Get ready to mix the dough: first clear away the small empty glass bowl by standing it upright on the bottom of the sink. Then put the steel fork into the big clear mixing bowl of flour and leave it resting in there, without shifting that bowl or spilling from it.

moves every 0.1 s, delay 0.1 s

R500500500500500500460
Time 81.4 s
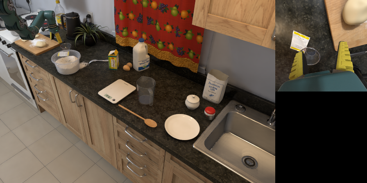C539 R331736708500600500425500566092e310683636

R500500500500499499460
R501501499499497499460
R501502498499493497461
R503502498498489495500
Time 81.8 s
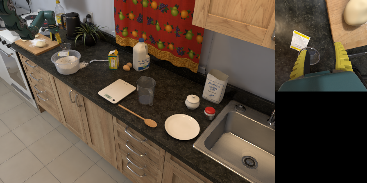C539 R331736708501600499423502564067e309683636

R503503497498486493500
R504503498498484492500
R503504496497484492500
R504503497497484492500
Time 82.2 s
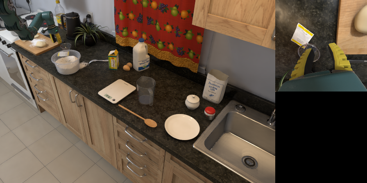C539 R333737706512599498412512546047e308684636

R503503497497483492500
R503503498497483492500
R504503498497483492500
R504503497498484492500
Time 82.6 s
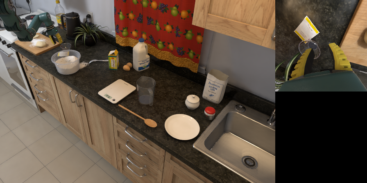C539 R334738705524597498405524522047e306685634

R503503497498485492500
R503503498498485492500
R502502499498488494500
R502502498498492496500
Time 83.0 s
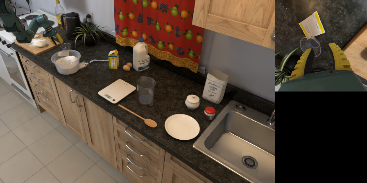C539 R336740704535594501406535499047e304687630

hold
hold
hold
R502505500
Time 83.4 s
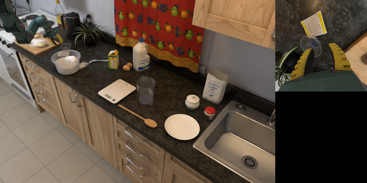C539 R336740704537593502407537494047e304688629

R504511500
R507517499
R509519500501499500500
R508517501
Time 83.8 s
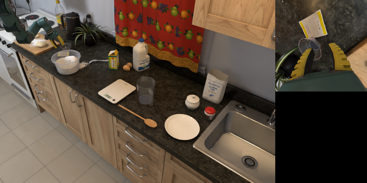C539 R338746704537593502407537494047e305688630

R505513501
R502507500
R501503499
hold
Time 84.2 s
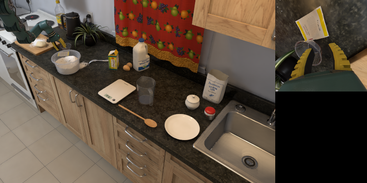C539 R340750704537593503407537494047e305688630

R500500500500500500460
R500500500500500500460
R500499500500500500460
R500499500500500500464
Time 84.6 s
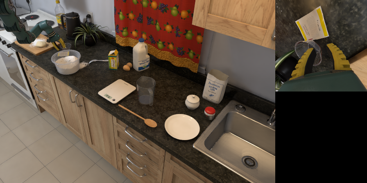C539 R340750704537593503407537494029e305688630

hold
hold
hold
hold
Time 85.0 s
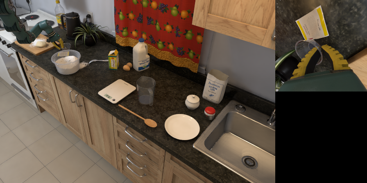C539 R340750704537593503407537494001e305688630

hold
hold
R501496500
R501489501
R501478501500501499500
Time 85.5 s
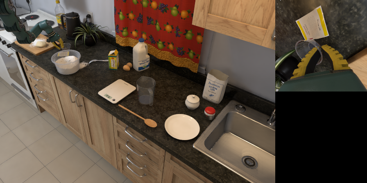C539 R340749704537593503407537494001e305688630

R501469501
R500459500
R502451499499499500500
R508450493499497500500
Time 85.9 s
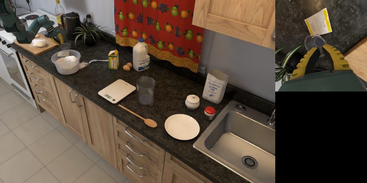C539 R340737704538592503408538495009e305687630

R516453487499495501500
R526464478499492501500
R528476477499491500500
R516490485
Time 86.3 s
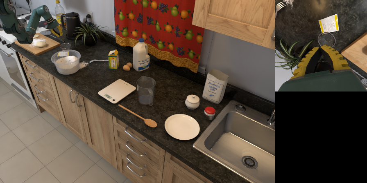C539 R347717699536593506408537487000e308687628

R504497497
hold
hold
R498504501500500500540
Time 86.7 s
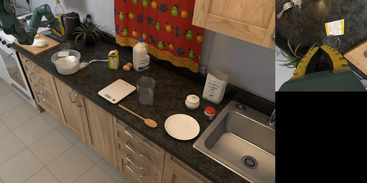C539 R351714696536593507409537483000e309688626

R494509502500499500540
R489518504500499500540
R484526506500499500531
R480534508500498500500
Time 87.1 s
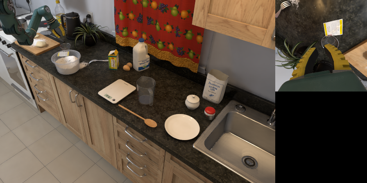C539 R348718697536593507409537482027e308689625

R478537509500497500500
R479535508
R482530507501498500500
R487521505
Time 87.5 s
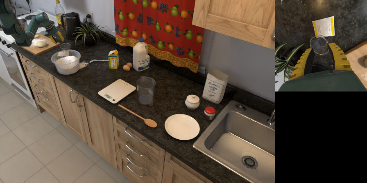C539 R340733700537593507410537479046e305690623

R492513503
R497506501
hold
hold
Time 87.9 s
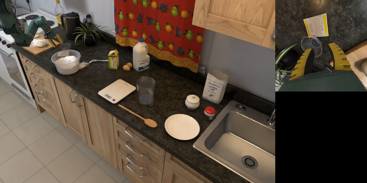C539 R336740701537593508410538479046e304690623

hold
R502505501
R504512501
R506519501500499500500
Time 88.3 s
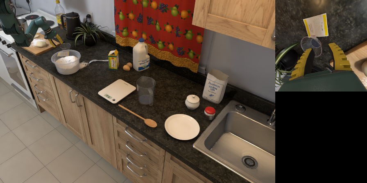C539 R336741701536593509410537479046e304690623

R507522502
R507519502
R505514501
R502508500
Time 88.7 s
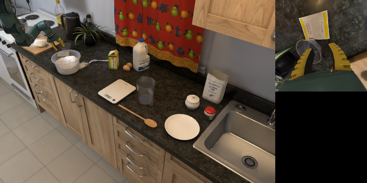C539 R339749702536593509410537478046e305690624

hold
hold
R500500500500500500460
R500500500500500500460
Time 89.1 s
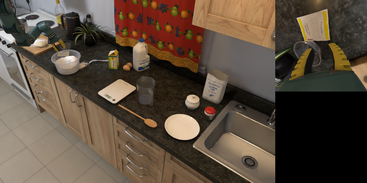C539 R339751702536593509410537478046e305690624

R500500500500500500460
R500500500500500500463
hold
hold
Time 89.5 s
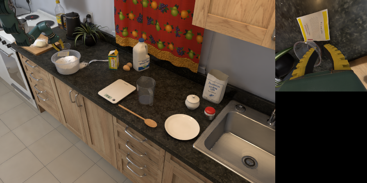C539 R339751702536593509410537478012e305690624

hold
hold
hold
hold
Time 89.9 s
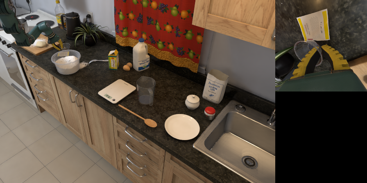C539 R339751702536593509410537478001e305690624

R501495499
R501489499
R501484501
R500482501
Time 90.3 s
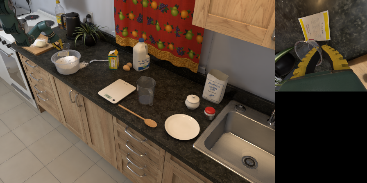C539 R340749702536593509410537478001e306690624

R500483500
R500486500
R500492500
hold
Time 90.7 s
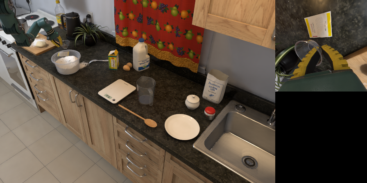C539 R340742702536593509410537478001e306690624

hold
hold
R501493500
R502484500500501499500
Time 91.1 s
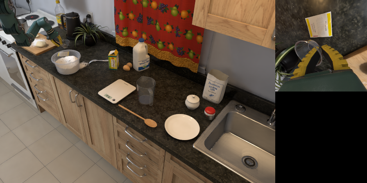C539 R340741702536593509410537478001e306690624

R504472499
R505463497
R509457494500499500500
R513458492499498500500
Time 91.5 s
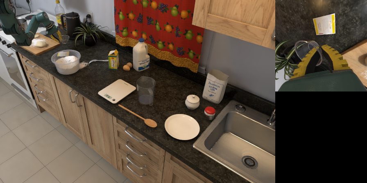C539 R341728701537592509410538478001e306689624

R522463485499496500500
R530470478499493500500
R536481471499491500500
R540488469499490500500
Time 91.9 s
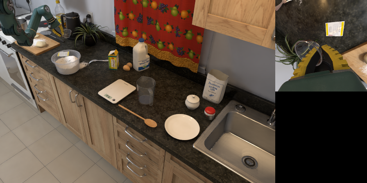C539 R352714694535593512412537471001e309689623

R541492467499489500500
R542493468500489500500
R541495468500489500500
R542494467500489499500
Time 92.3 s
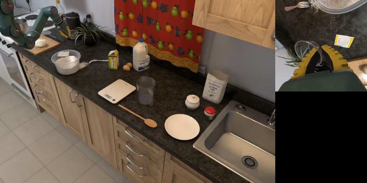C539 R370711680532593517417536457001e314690616

R541494467499488499500
R541494467499488500500
R541494468499489500500
R541494468499489500500
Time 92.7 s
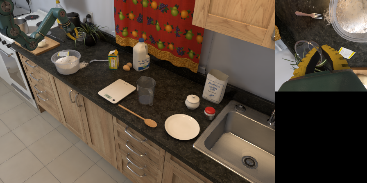C539 R388708666528593522426536442001e319690612

R539495470500490499500
R536494472500491499500
R526496479499493500500
R516497487499495500500
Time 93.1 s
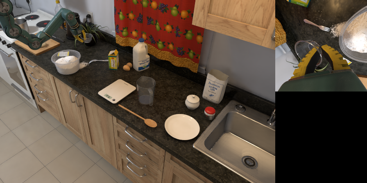C539 R404706653524594526436535432001e328687611

R507499494
hold
hold
hold
B500499500
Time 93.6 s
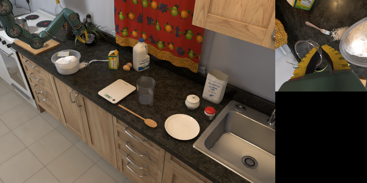C539 R407706651523594526438535430001e332686611

B500496500
B500492500
B500488500
B500484500
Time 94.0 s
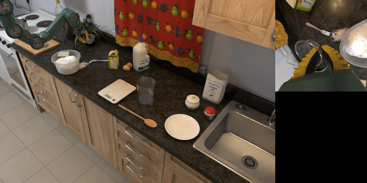C539 R408706650523594526438535430001e333686610

B500480500
B500476500
R500499500501500500500 B500471500
B500467500
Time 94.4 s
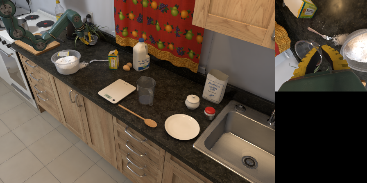C539 R415706644523594526438535430001e339686605

B500464500
B500461500
B500457500
B500454500
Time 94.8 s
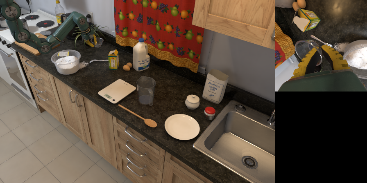C539 R427706633523594526438535430001e350686595

B500450500
B500447500
B500444500
B500442500
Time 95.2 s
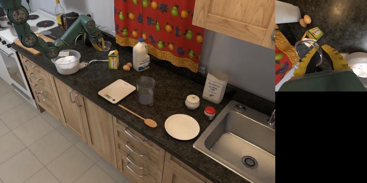C539 R444706618523594526438535430001e366686581

B500439500
B500436501
B500434501
B500432500
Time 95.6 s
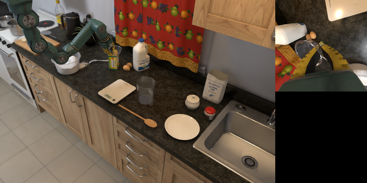C539 R464706601523594526438535430001e386686563

B500430500
B500429500
B500427500
B500426500
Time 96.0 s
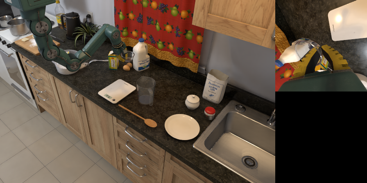C539 R486706581523594527438535430001e408686543

B500425500
B500424500
B500423500
B500423500
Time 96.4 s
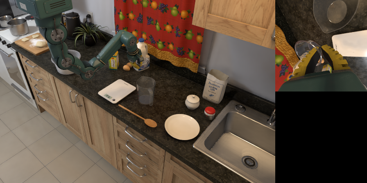C539 R511706559523594526438535430001e433686522

B500424500
B500424500
B500424500
B500424500
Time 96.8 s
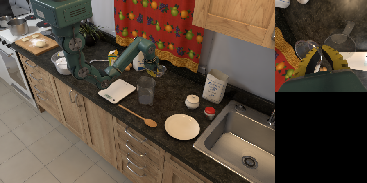C539 R536706538523594526438535430001e457686500

B500425500
B500426500
B500427501
B500429501
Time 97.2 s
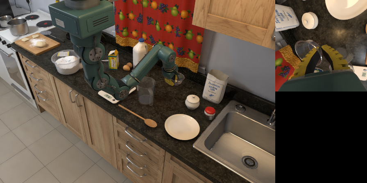C539 R560706516523594527438535430001e482686479

B500431500
B500433500
B500435500
B499437500
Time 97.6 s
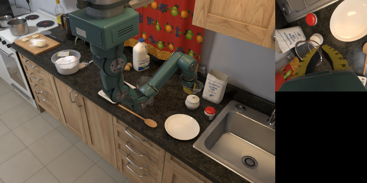C539 R582706497523594527438535430001e504686459

B499439500
B500442500
B501445500
B500448500
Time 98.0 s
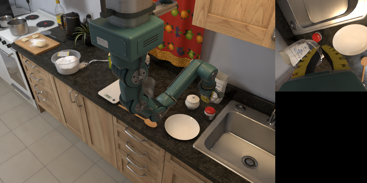C539 R601706480523594527438535430001e524686441

B499451500
B500455500
B500458500
B500461500
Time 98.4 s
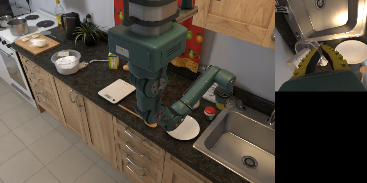C539 R617706466523594527438535430001e540686427

B500465500
B500469500
B500473500
B500477500
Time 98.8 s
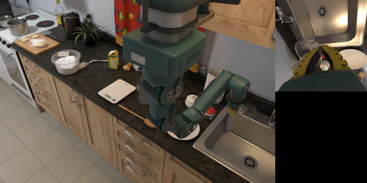C539 R628706456523594527438535430001e552686417

B500481500
B500485500
B500489500
B500493500
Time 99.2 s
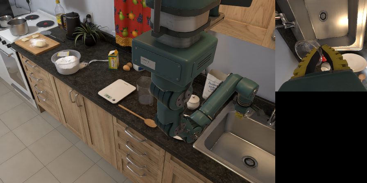C539 R634706451523594527438535430001e558686412

hold
hold
hold
R500502500
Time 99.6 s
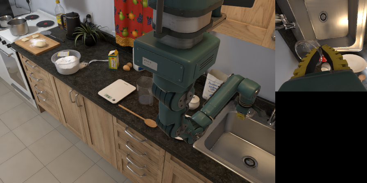C539 R635706451523594527438535430001e560686410

R500508500e500508500
R500517500e500517500
R500523500e500522500
R500525500e499522499
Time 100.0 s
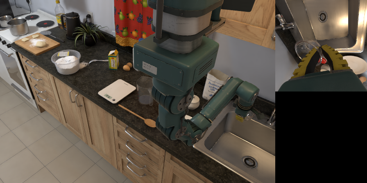C539 R635711451523594527438535430001e559690410

R500523500e499521499
R500521500e499521500
R500519500e500521500
R500516500e501520501
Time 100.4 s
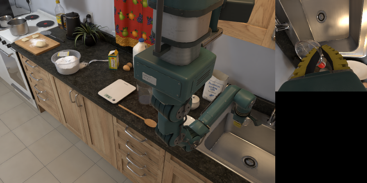C539 R635721451523594527438535430001e559699410

R500509500e502514501
hold
hold
hold
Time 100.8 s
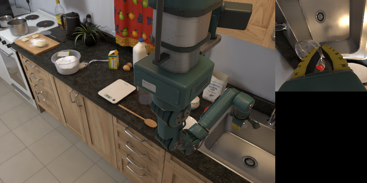C539 R635724451523594527438535430001e560705410

hold
R500505500
R500512499
R501524499
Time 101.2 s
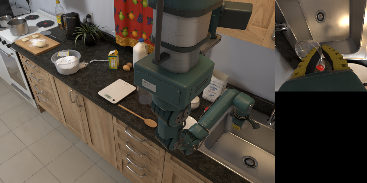C539 R635726451523594527438535430001e559705410

R502535499
R501543498
R501547498
R502550499
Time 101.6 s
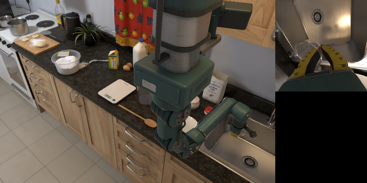C539 R635741450522594526438535430001e556708408

R502550499500500500500
R501550499
R501549499500500499500
R500550499
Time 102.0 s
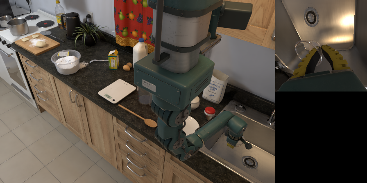C539 R636763450522594526438534430001e554710406

R500549500500500499500
R500544500
R500538500
R500528500
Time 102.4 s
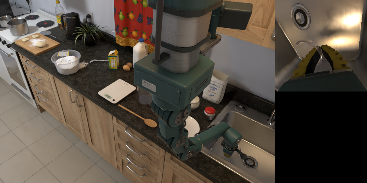C539 R636783449522594526438534429001e555710407

R500517500
R500507500
hold
hold
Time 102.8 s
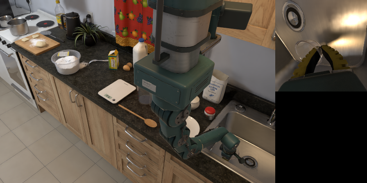C539 R636790449523594526438534430001e557710408

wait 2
R500501501
R500503501
R501505500
R501505500
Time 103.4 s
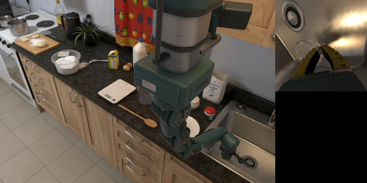C539 R636791449522594526438534430001e558710408

R500505500
R499506500
R500505500
R501505501
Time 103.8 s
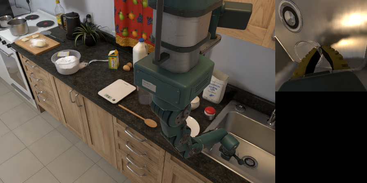C539 R636793449523594526438534430001e559709409

R500506500
R499508499
R499499499
hold
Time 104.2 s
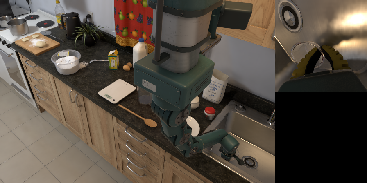C539 R637794450523594526438535430002e560709410

hold
hold
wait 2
R499501499500500500534
hold
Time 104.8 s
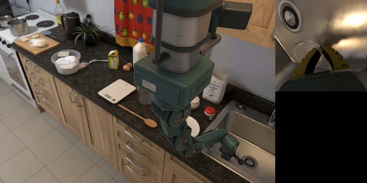C539 R636794450523594526438534430001e559709410

hold
hold
hold
hold
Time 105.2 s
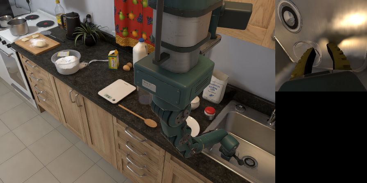C539 R636794449523594526438534430041e559709409

R500498500
R498492498
R496484496
R495471494499499500500
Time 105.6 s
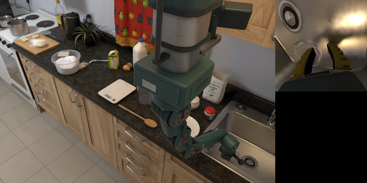C539 R636792449523594526438534430041e558710409

R495459494499498500500
R496451497498496500500
R497448500498494500500
R499445502498494500500
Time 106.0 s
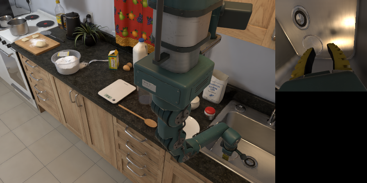C539 R634776447523594525440534427041e552711404

R498445501497494500500
R496446504496492500500
R492448509496490500507
R486452517495488500500
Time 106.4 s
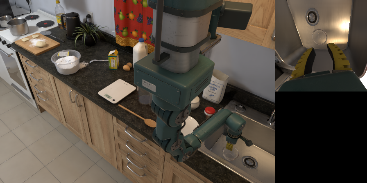C539 R632753448522595523448531420041e552710405

R479459525494486500500
R473469532493484499500
R470478535492483499500
R467486538492482499500
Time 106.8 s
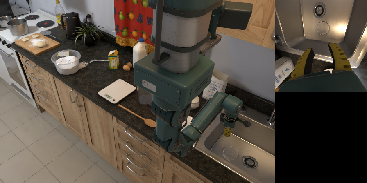C539 R624735457519596519466525410049e553707410

R467491539493482499500
R466493539493482499500
R467492539493483499500
R466493539493483499500
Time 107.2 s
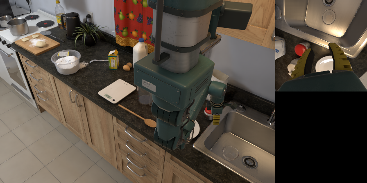C539 R610730473517598513491515401049e551705418

R467493538493483499500
R469494535493484499500
R473494531494486500500
R480496522496490500500
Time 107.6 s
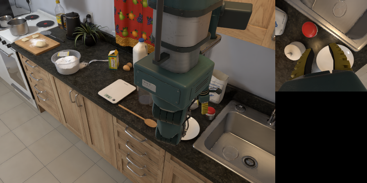C539 R595727489517598506516504401049e548701429

R489498513498495500500
R495500505500498500500
hold
hold
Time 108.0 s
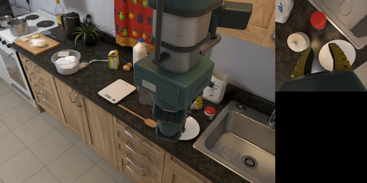C539 R590726496517598504526499403049e546698433

hold
R500499500
R500494500e500495501
R500485500e501488502
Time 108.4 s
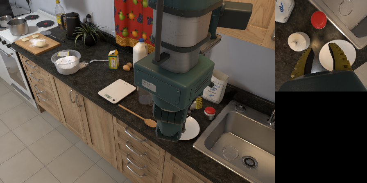C539 R589726496517598504526500403049e546698433

R501477500e501483503
R501480500e501483502
R500484500e500484500
R499485500e500484500
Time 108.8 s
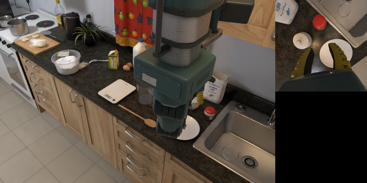C539 R590718496517598505526500403049e547692434

R500485500e499484500
R500485500e500484501
R500486500e500485500
R500485500e500485500
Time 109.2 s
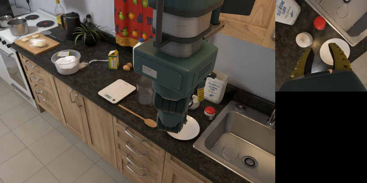C539 R590711496517598504526500403049e546685434

R500489500e500486499
Re500491498
hold
hold
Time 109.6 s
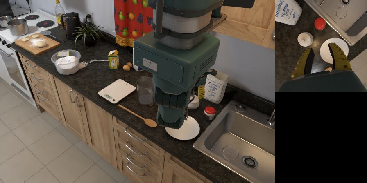C539 R590707496517598504526500403049e546680433

hold
hold
B500501500
B500504500
B500509500
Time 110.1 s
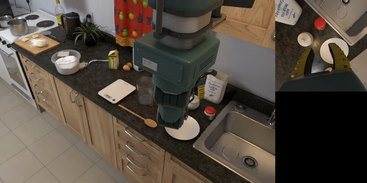C539 R589707496517598504526500403049e546680433

B500515500
B500520500
B500525500
B500530500
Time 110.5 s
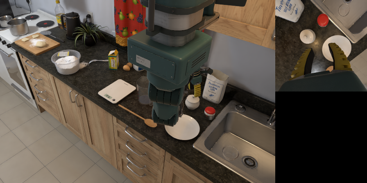C539 R584707500517598505526500403049e542680437

B500534500
B500539500
B500543500
B500548501
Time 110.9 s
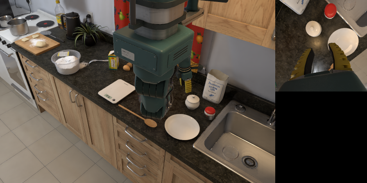C539 R573707511517598505526500403049e531680447

B500551501
B500555500
B501558500
B501562500
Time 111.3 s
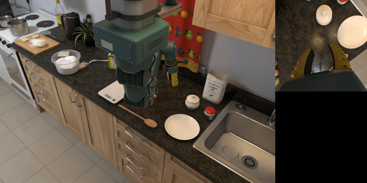C539 R555707526517598505526500403049e515680461

B500565500
B500567500
B500569500
B500571500
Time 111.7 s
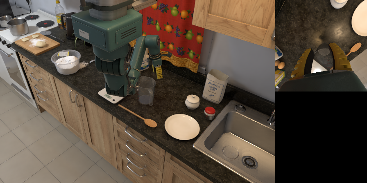C539 R534707544517598505526500403049e494680480

B500573501
B500574501
B501575500
B501576500
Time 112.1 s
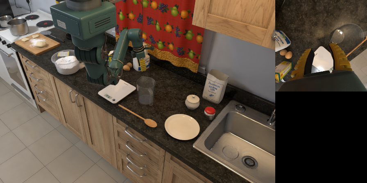C539 R510707565517598505526500403049e470680500

B500576500
B500575500
B501575500
B501574501
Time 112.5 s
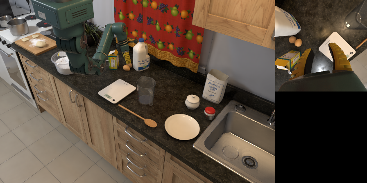C539 R486707587517598505526500403049e446680522

B500572501
B500570500
B500569500
B500567500
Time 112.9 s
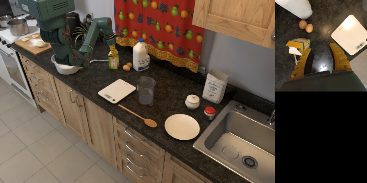C539 R462707608517598505526500403049e422680542

B501564500
B501561500
B500558501
B500554501
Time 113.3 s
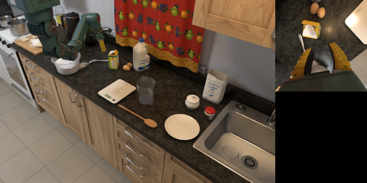C539 R442707626517598505526500403049e401680561

B501550500
B501546500
B500542500
B500538500
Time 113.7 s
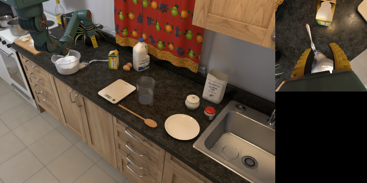C539 R426707640517598505526500404049e385680576

B500533500
B500528500
B500523500
B500518500
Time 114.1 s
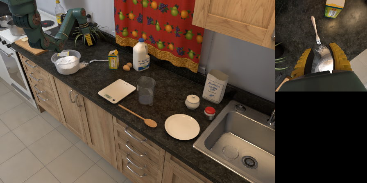C539 R415707649517598505526500404049e374680585

B500513500
B500508500
hold
hold
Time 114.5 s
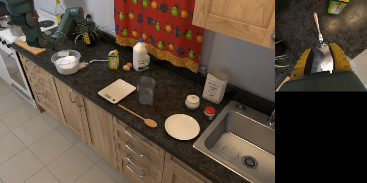C539 R412707652517598505526500404049e369680589

R500501500
R501506501
R502514501
R505527502
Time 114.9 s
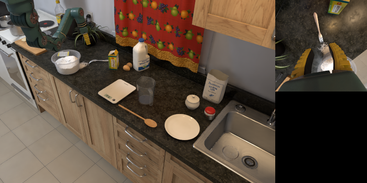C539 R412709652517598505526500404049e369680589

R507539503
R508547504
R509550505
R509549505
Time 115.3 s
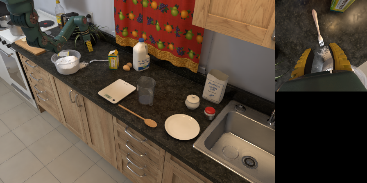C539 R415726654517599504526499404049e369682587

R508544504501501500500
R505532503
R503519502
R502509501
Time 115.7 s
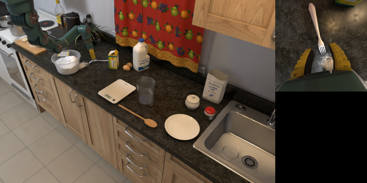C539 R418743655516599504525500403049e371683588

hold
hold
hold
R501504500
R502510500
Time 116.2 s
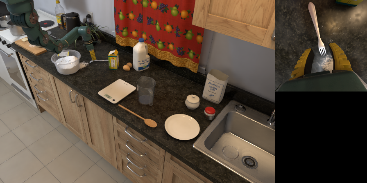C539 R418744655516599504525500403049e371683588

R502515500
R503517501500500499500
R503516501
R502512501
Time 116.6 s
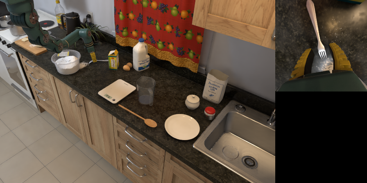C539 R419750655517598504525500403049e371683589

R501507500
R500502500
hold
R499500499500500500460
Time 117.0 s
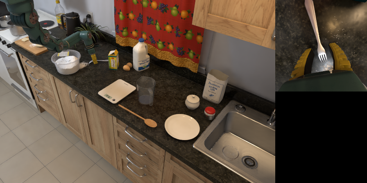C539 R420753656517598504525500403049e372682590

R500500500500500500460
R500500500500500500460
R500499501500500500460
hold
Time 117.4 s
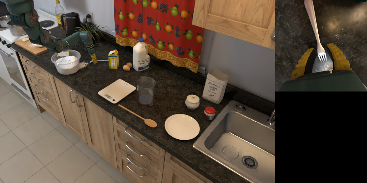C539 R420753655517598504525500403028e372682590

hold
hold
hold
R500495500
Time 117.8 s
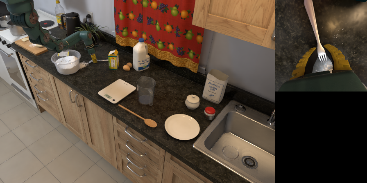C539 R420753656517598504525500403017e372682590

R500488499
R500479499
R499471498500500500500
R494462497501499497500
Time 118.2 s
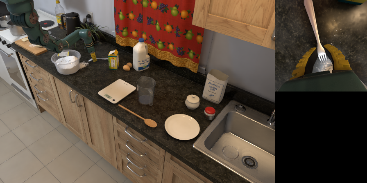C539 R420748655517598505525500403017e371683589

R489456494501499494500
R486457493501500492500
R488461494502500492500
R491472496501500494500
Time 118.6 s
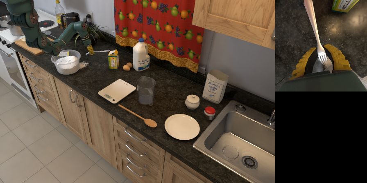C539 R416731653525597507526501404017e367685583

R495483497500500496500
R498492500
R499498500500500499500
R500500500
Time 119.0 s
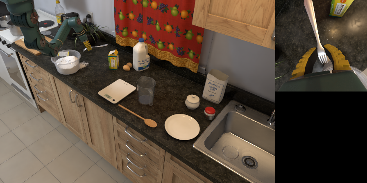C539 R413722652531595509527500404017e365686581

hold
R499500499
R495496498500500499500
R489491495
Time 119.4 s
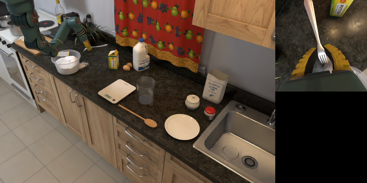C539 R413722652532594509526500404017e365686581

R478486490501500497500
R467484484501500495500
R458490479501500494500
R453498478501500495500
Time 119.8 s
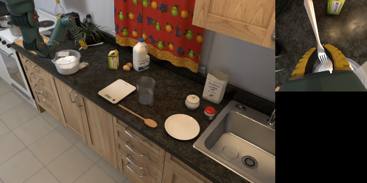C539 R404717647536593510527500404017e360688575

R450504476501500495500
R451506477501500494500
R457512479501500495500
R463518483500500497500
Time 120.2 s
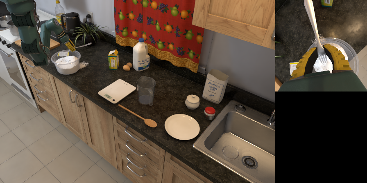C539 R383717637544589513527500404017e355692561

R470525486500500498500
R475529489
R483525492500500500500
R489517495500500500500
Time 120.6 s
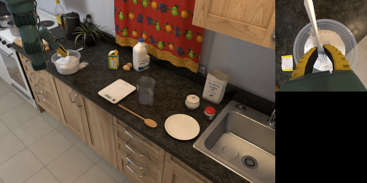C539 R370726631548587513527500404017e355693553

R494508498
R498503499
hold
hold
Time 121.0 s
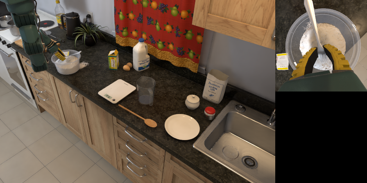C539 R367731630548587513527500404017e356694551

R500501500
R500503500
R500504500
R500505500
R500505500
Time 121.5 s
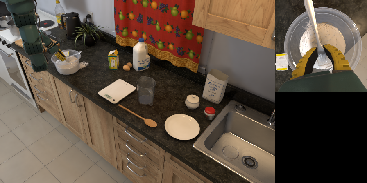C539 R367732630548587513527500404017e356694551

R500505500
R500505501
R500506500
R500504500
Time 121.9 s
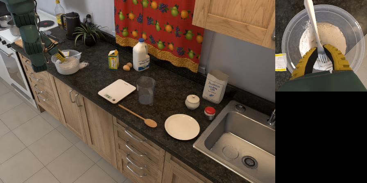C539 R367734630548587513527500404017e356694551

hold
hold
R500500500
hold
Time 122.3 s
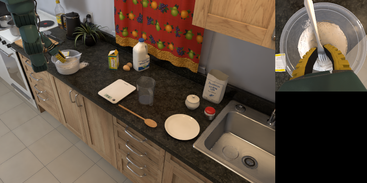C539 R367735630548587513527500404017e356694551

hold
hold
hold
hold
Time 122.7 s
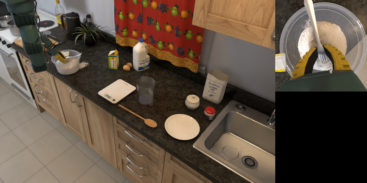C539 R367735630548587513527500404017e356694551

hold
hold
hold
hold
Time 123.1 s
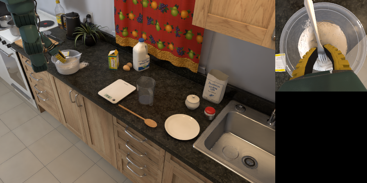C539 R367735630548587513527500404017e356694551

hold
hold
hold
hold
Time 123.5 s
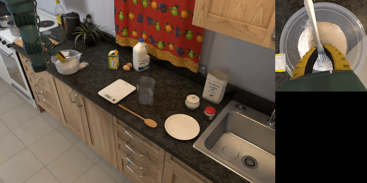C539 R367735630548587513527500404017e356694551

hold
hold
hold
hold
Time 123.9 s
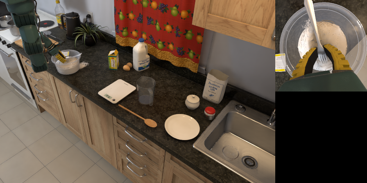C539 R367735630548587513527500404017e356694551

hold
hold
hold
hold
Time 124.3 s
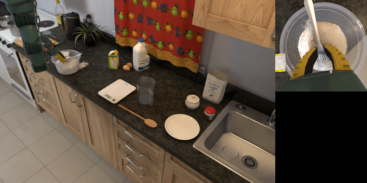C539 R367735630548587513527500404017e356694551

hold
hold
hold
hold
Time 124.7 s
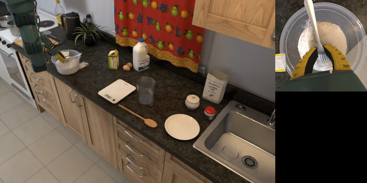C539 R367735630548587513527500404017e356694551

hold
hold
hold
hold
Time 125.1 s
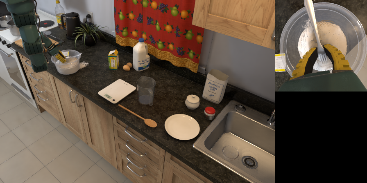C539 R367735630548587513527500404017e356694551

hold
hold
hold
hold
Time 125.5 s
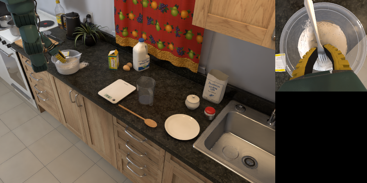C539 R367735630548587513527500404017e356694551

hold
hold
hold
hold
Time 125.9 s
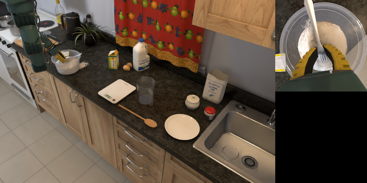C539 R367735630548587513527500404017e356694551

hold
hold
hold
hold
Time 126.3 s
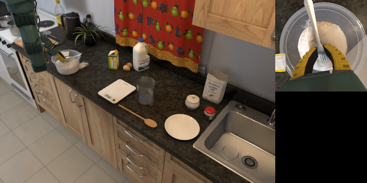C539 R367735630548587513527500404017e356694551

hold
hold
hold
hold
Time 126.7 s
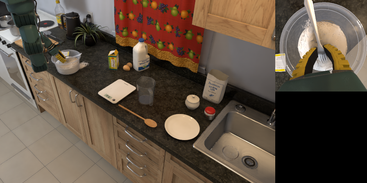C539 R367735630548587513527500404017e356694551

hold
hold
hold
R500500500500500500521
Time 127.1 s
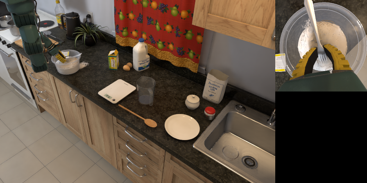C539 R367735630548587513527500404017e356694551

hold
hold
hold
hold
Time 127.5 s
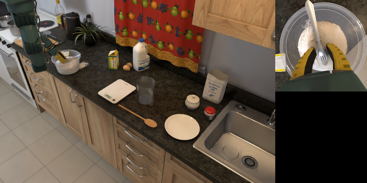C539 R367735630548587513527500404041e356694551

hold
R499498500
R498493499
R497485499
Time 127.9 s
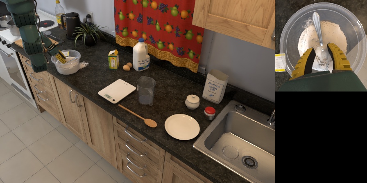C539 R367735630548587513527500404041e356694551

R495474498
R493465499500500500540
R493459498500500500540
R494458498500500500540
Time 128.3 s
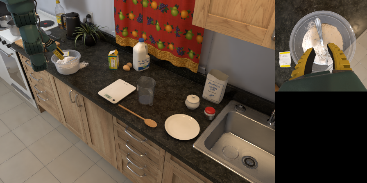C539 R365725629548587514527500404043e355693552

R496465499500500500538
R497472500
R498476499
R499480499
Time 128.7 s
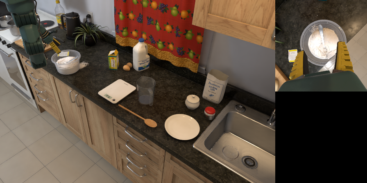C539 R362709629548587514528501404091e354689555

R499486500
R499492500
hold
hold
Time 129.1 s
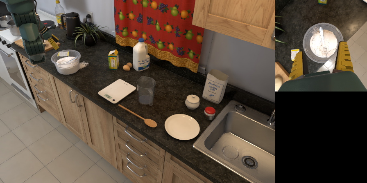C539 R362703628548587514527500404092e354682555

Re500492499
Re500492499
hold
hold
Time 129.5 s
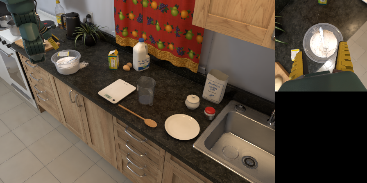C539 R362703628548587514527500404092e354681555

hold
hold
hold
hold
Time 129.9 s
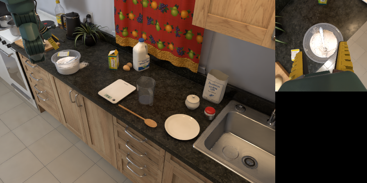C539 R362703628548587514527500404092e354681555

hold
hold
hold
hold
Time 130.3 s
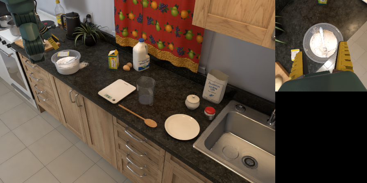C539 R362703628548587514527500404092e354681555

hold
hold
hold
hold
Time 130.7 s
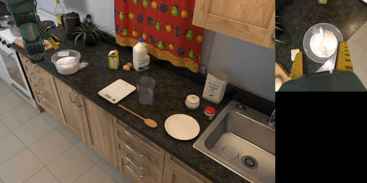C539 R362703628548587514527500404092e354681555

hold
hold
hold
hold
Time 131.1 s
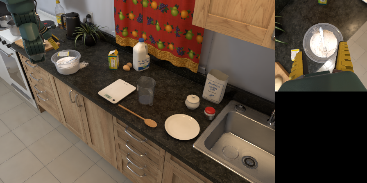C539 R362703628548587514527500404092e354681555

hold
hold
hold
hold
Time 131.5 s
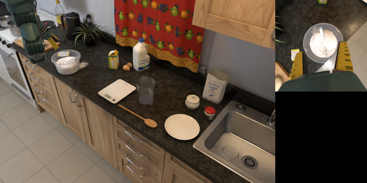C539 R362703628548587514527500404092e354681555

hold
hold
hold
hold
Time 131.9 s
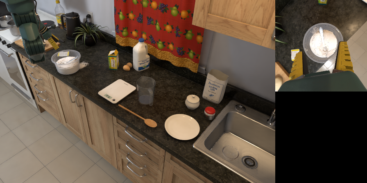C539 R362703628548587514527500404092e354681555

hold
hold
hold
hold
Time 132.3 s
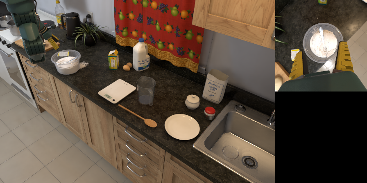C539 R362703628548587514527500404092e354681555

done
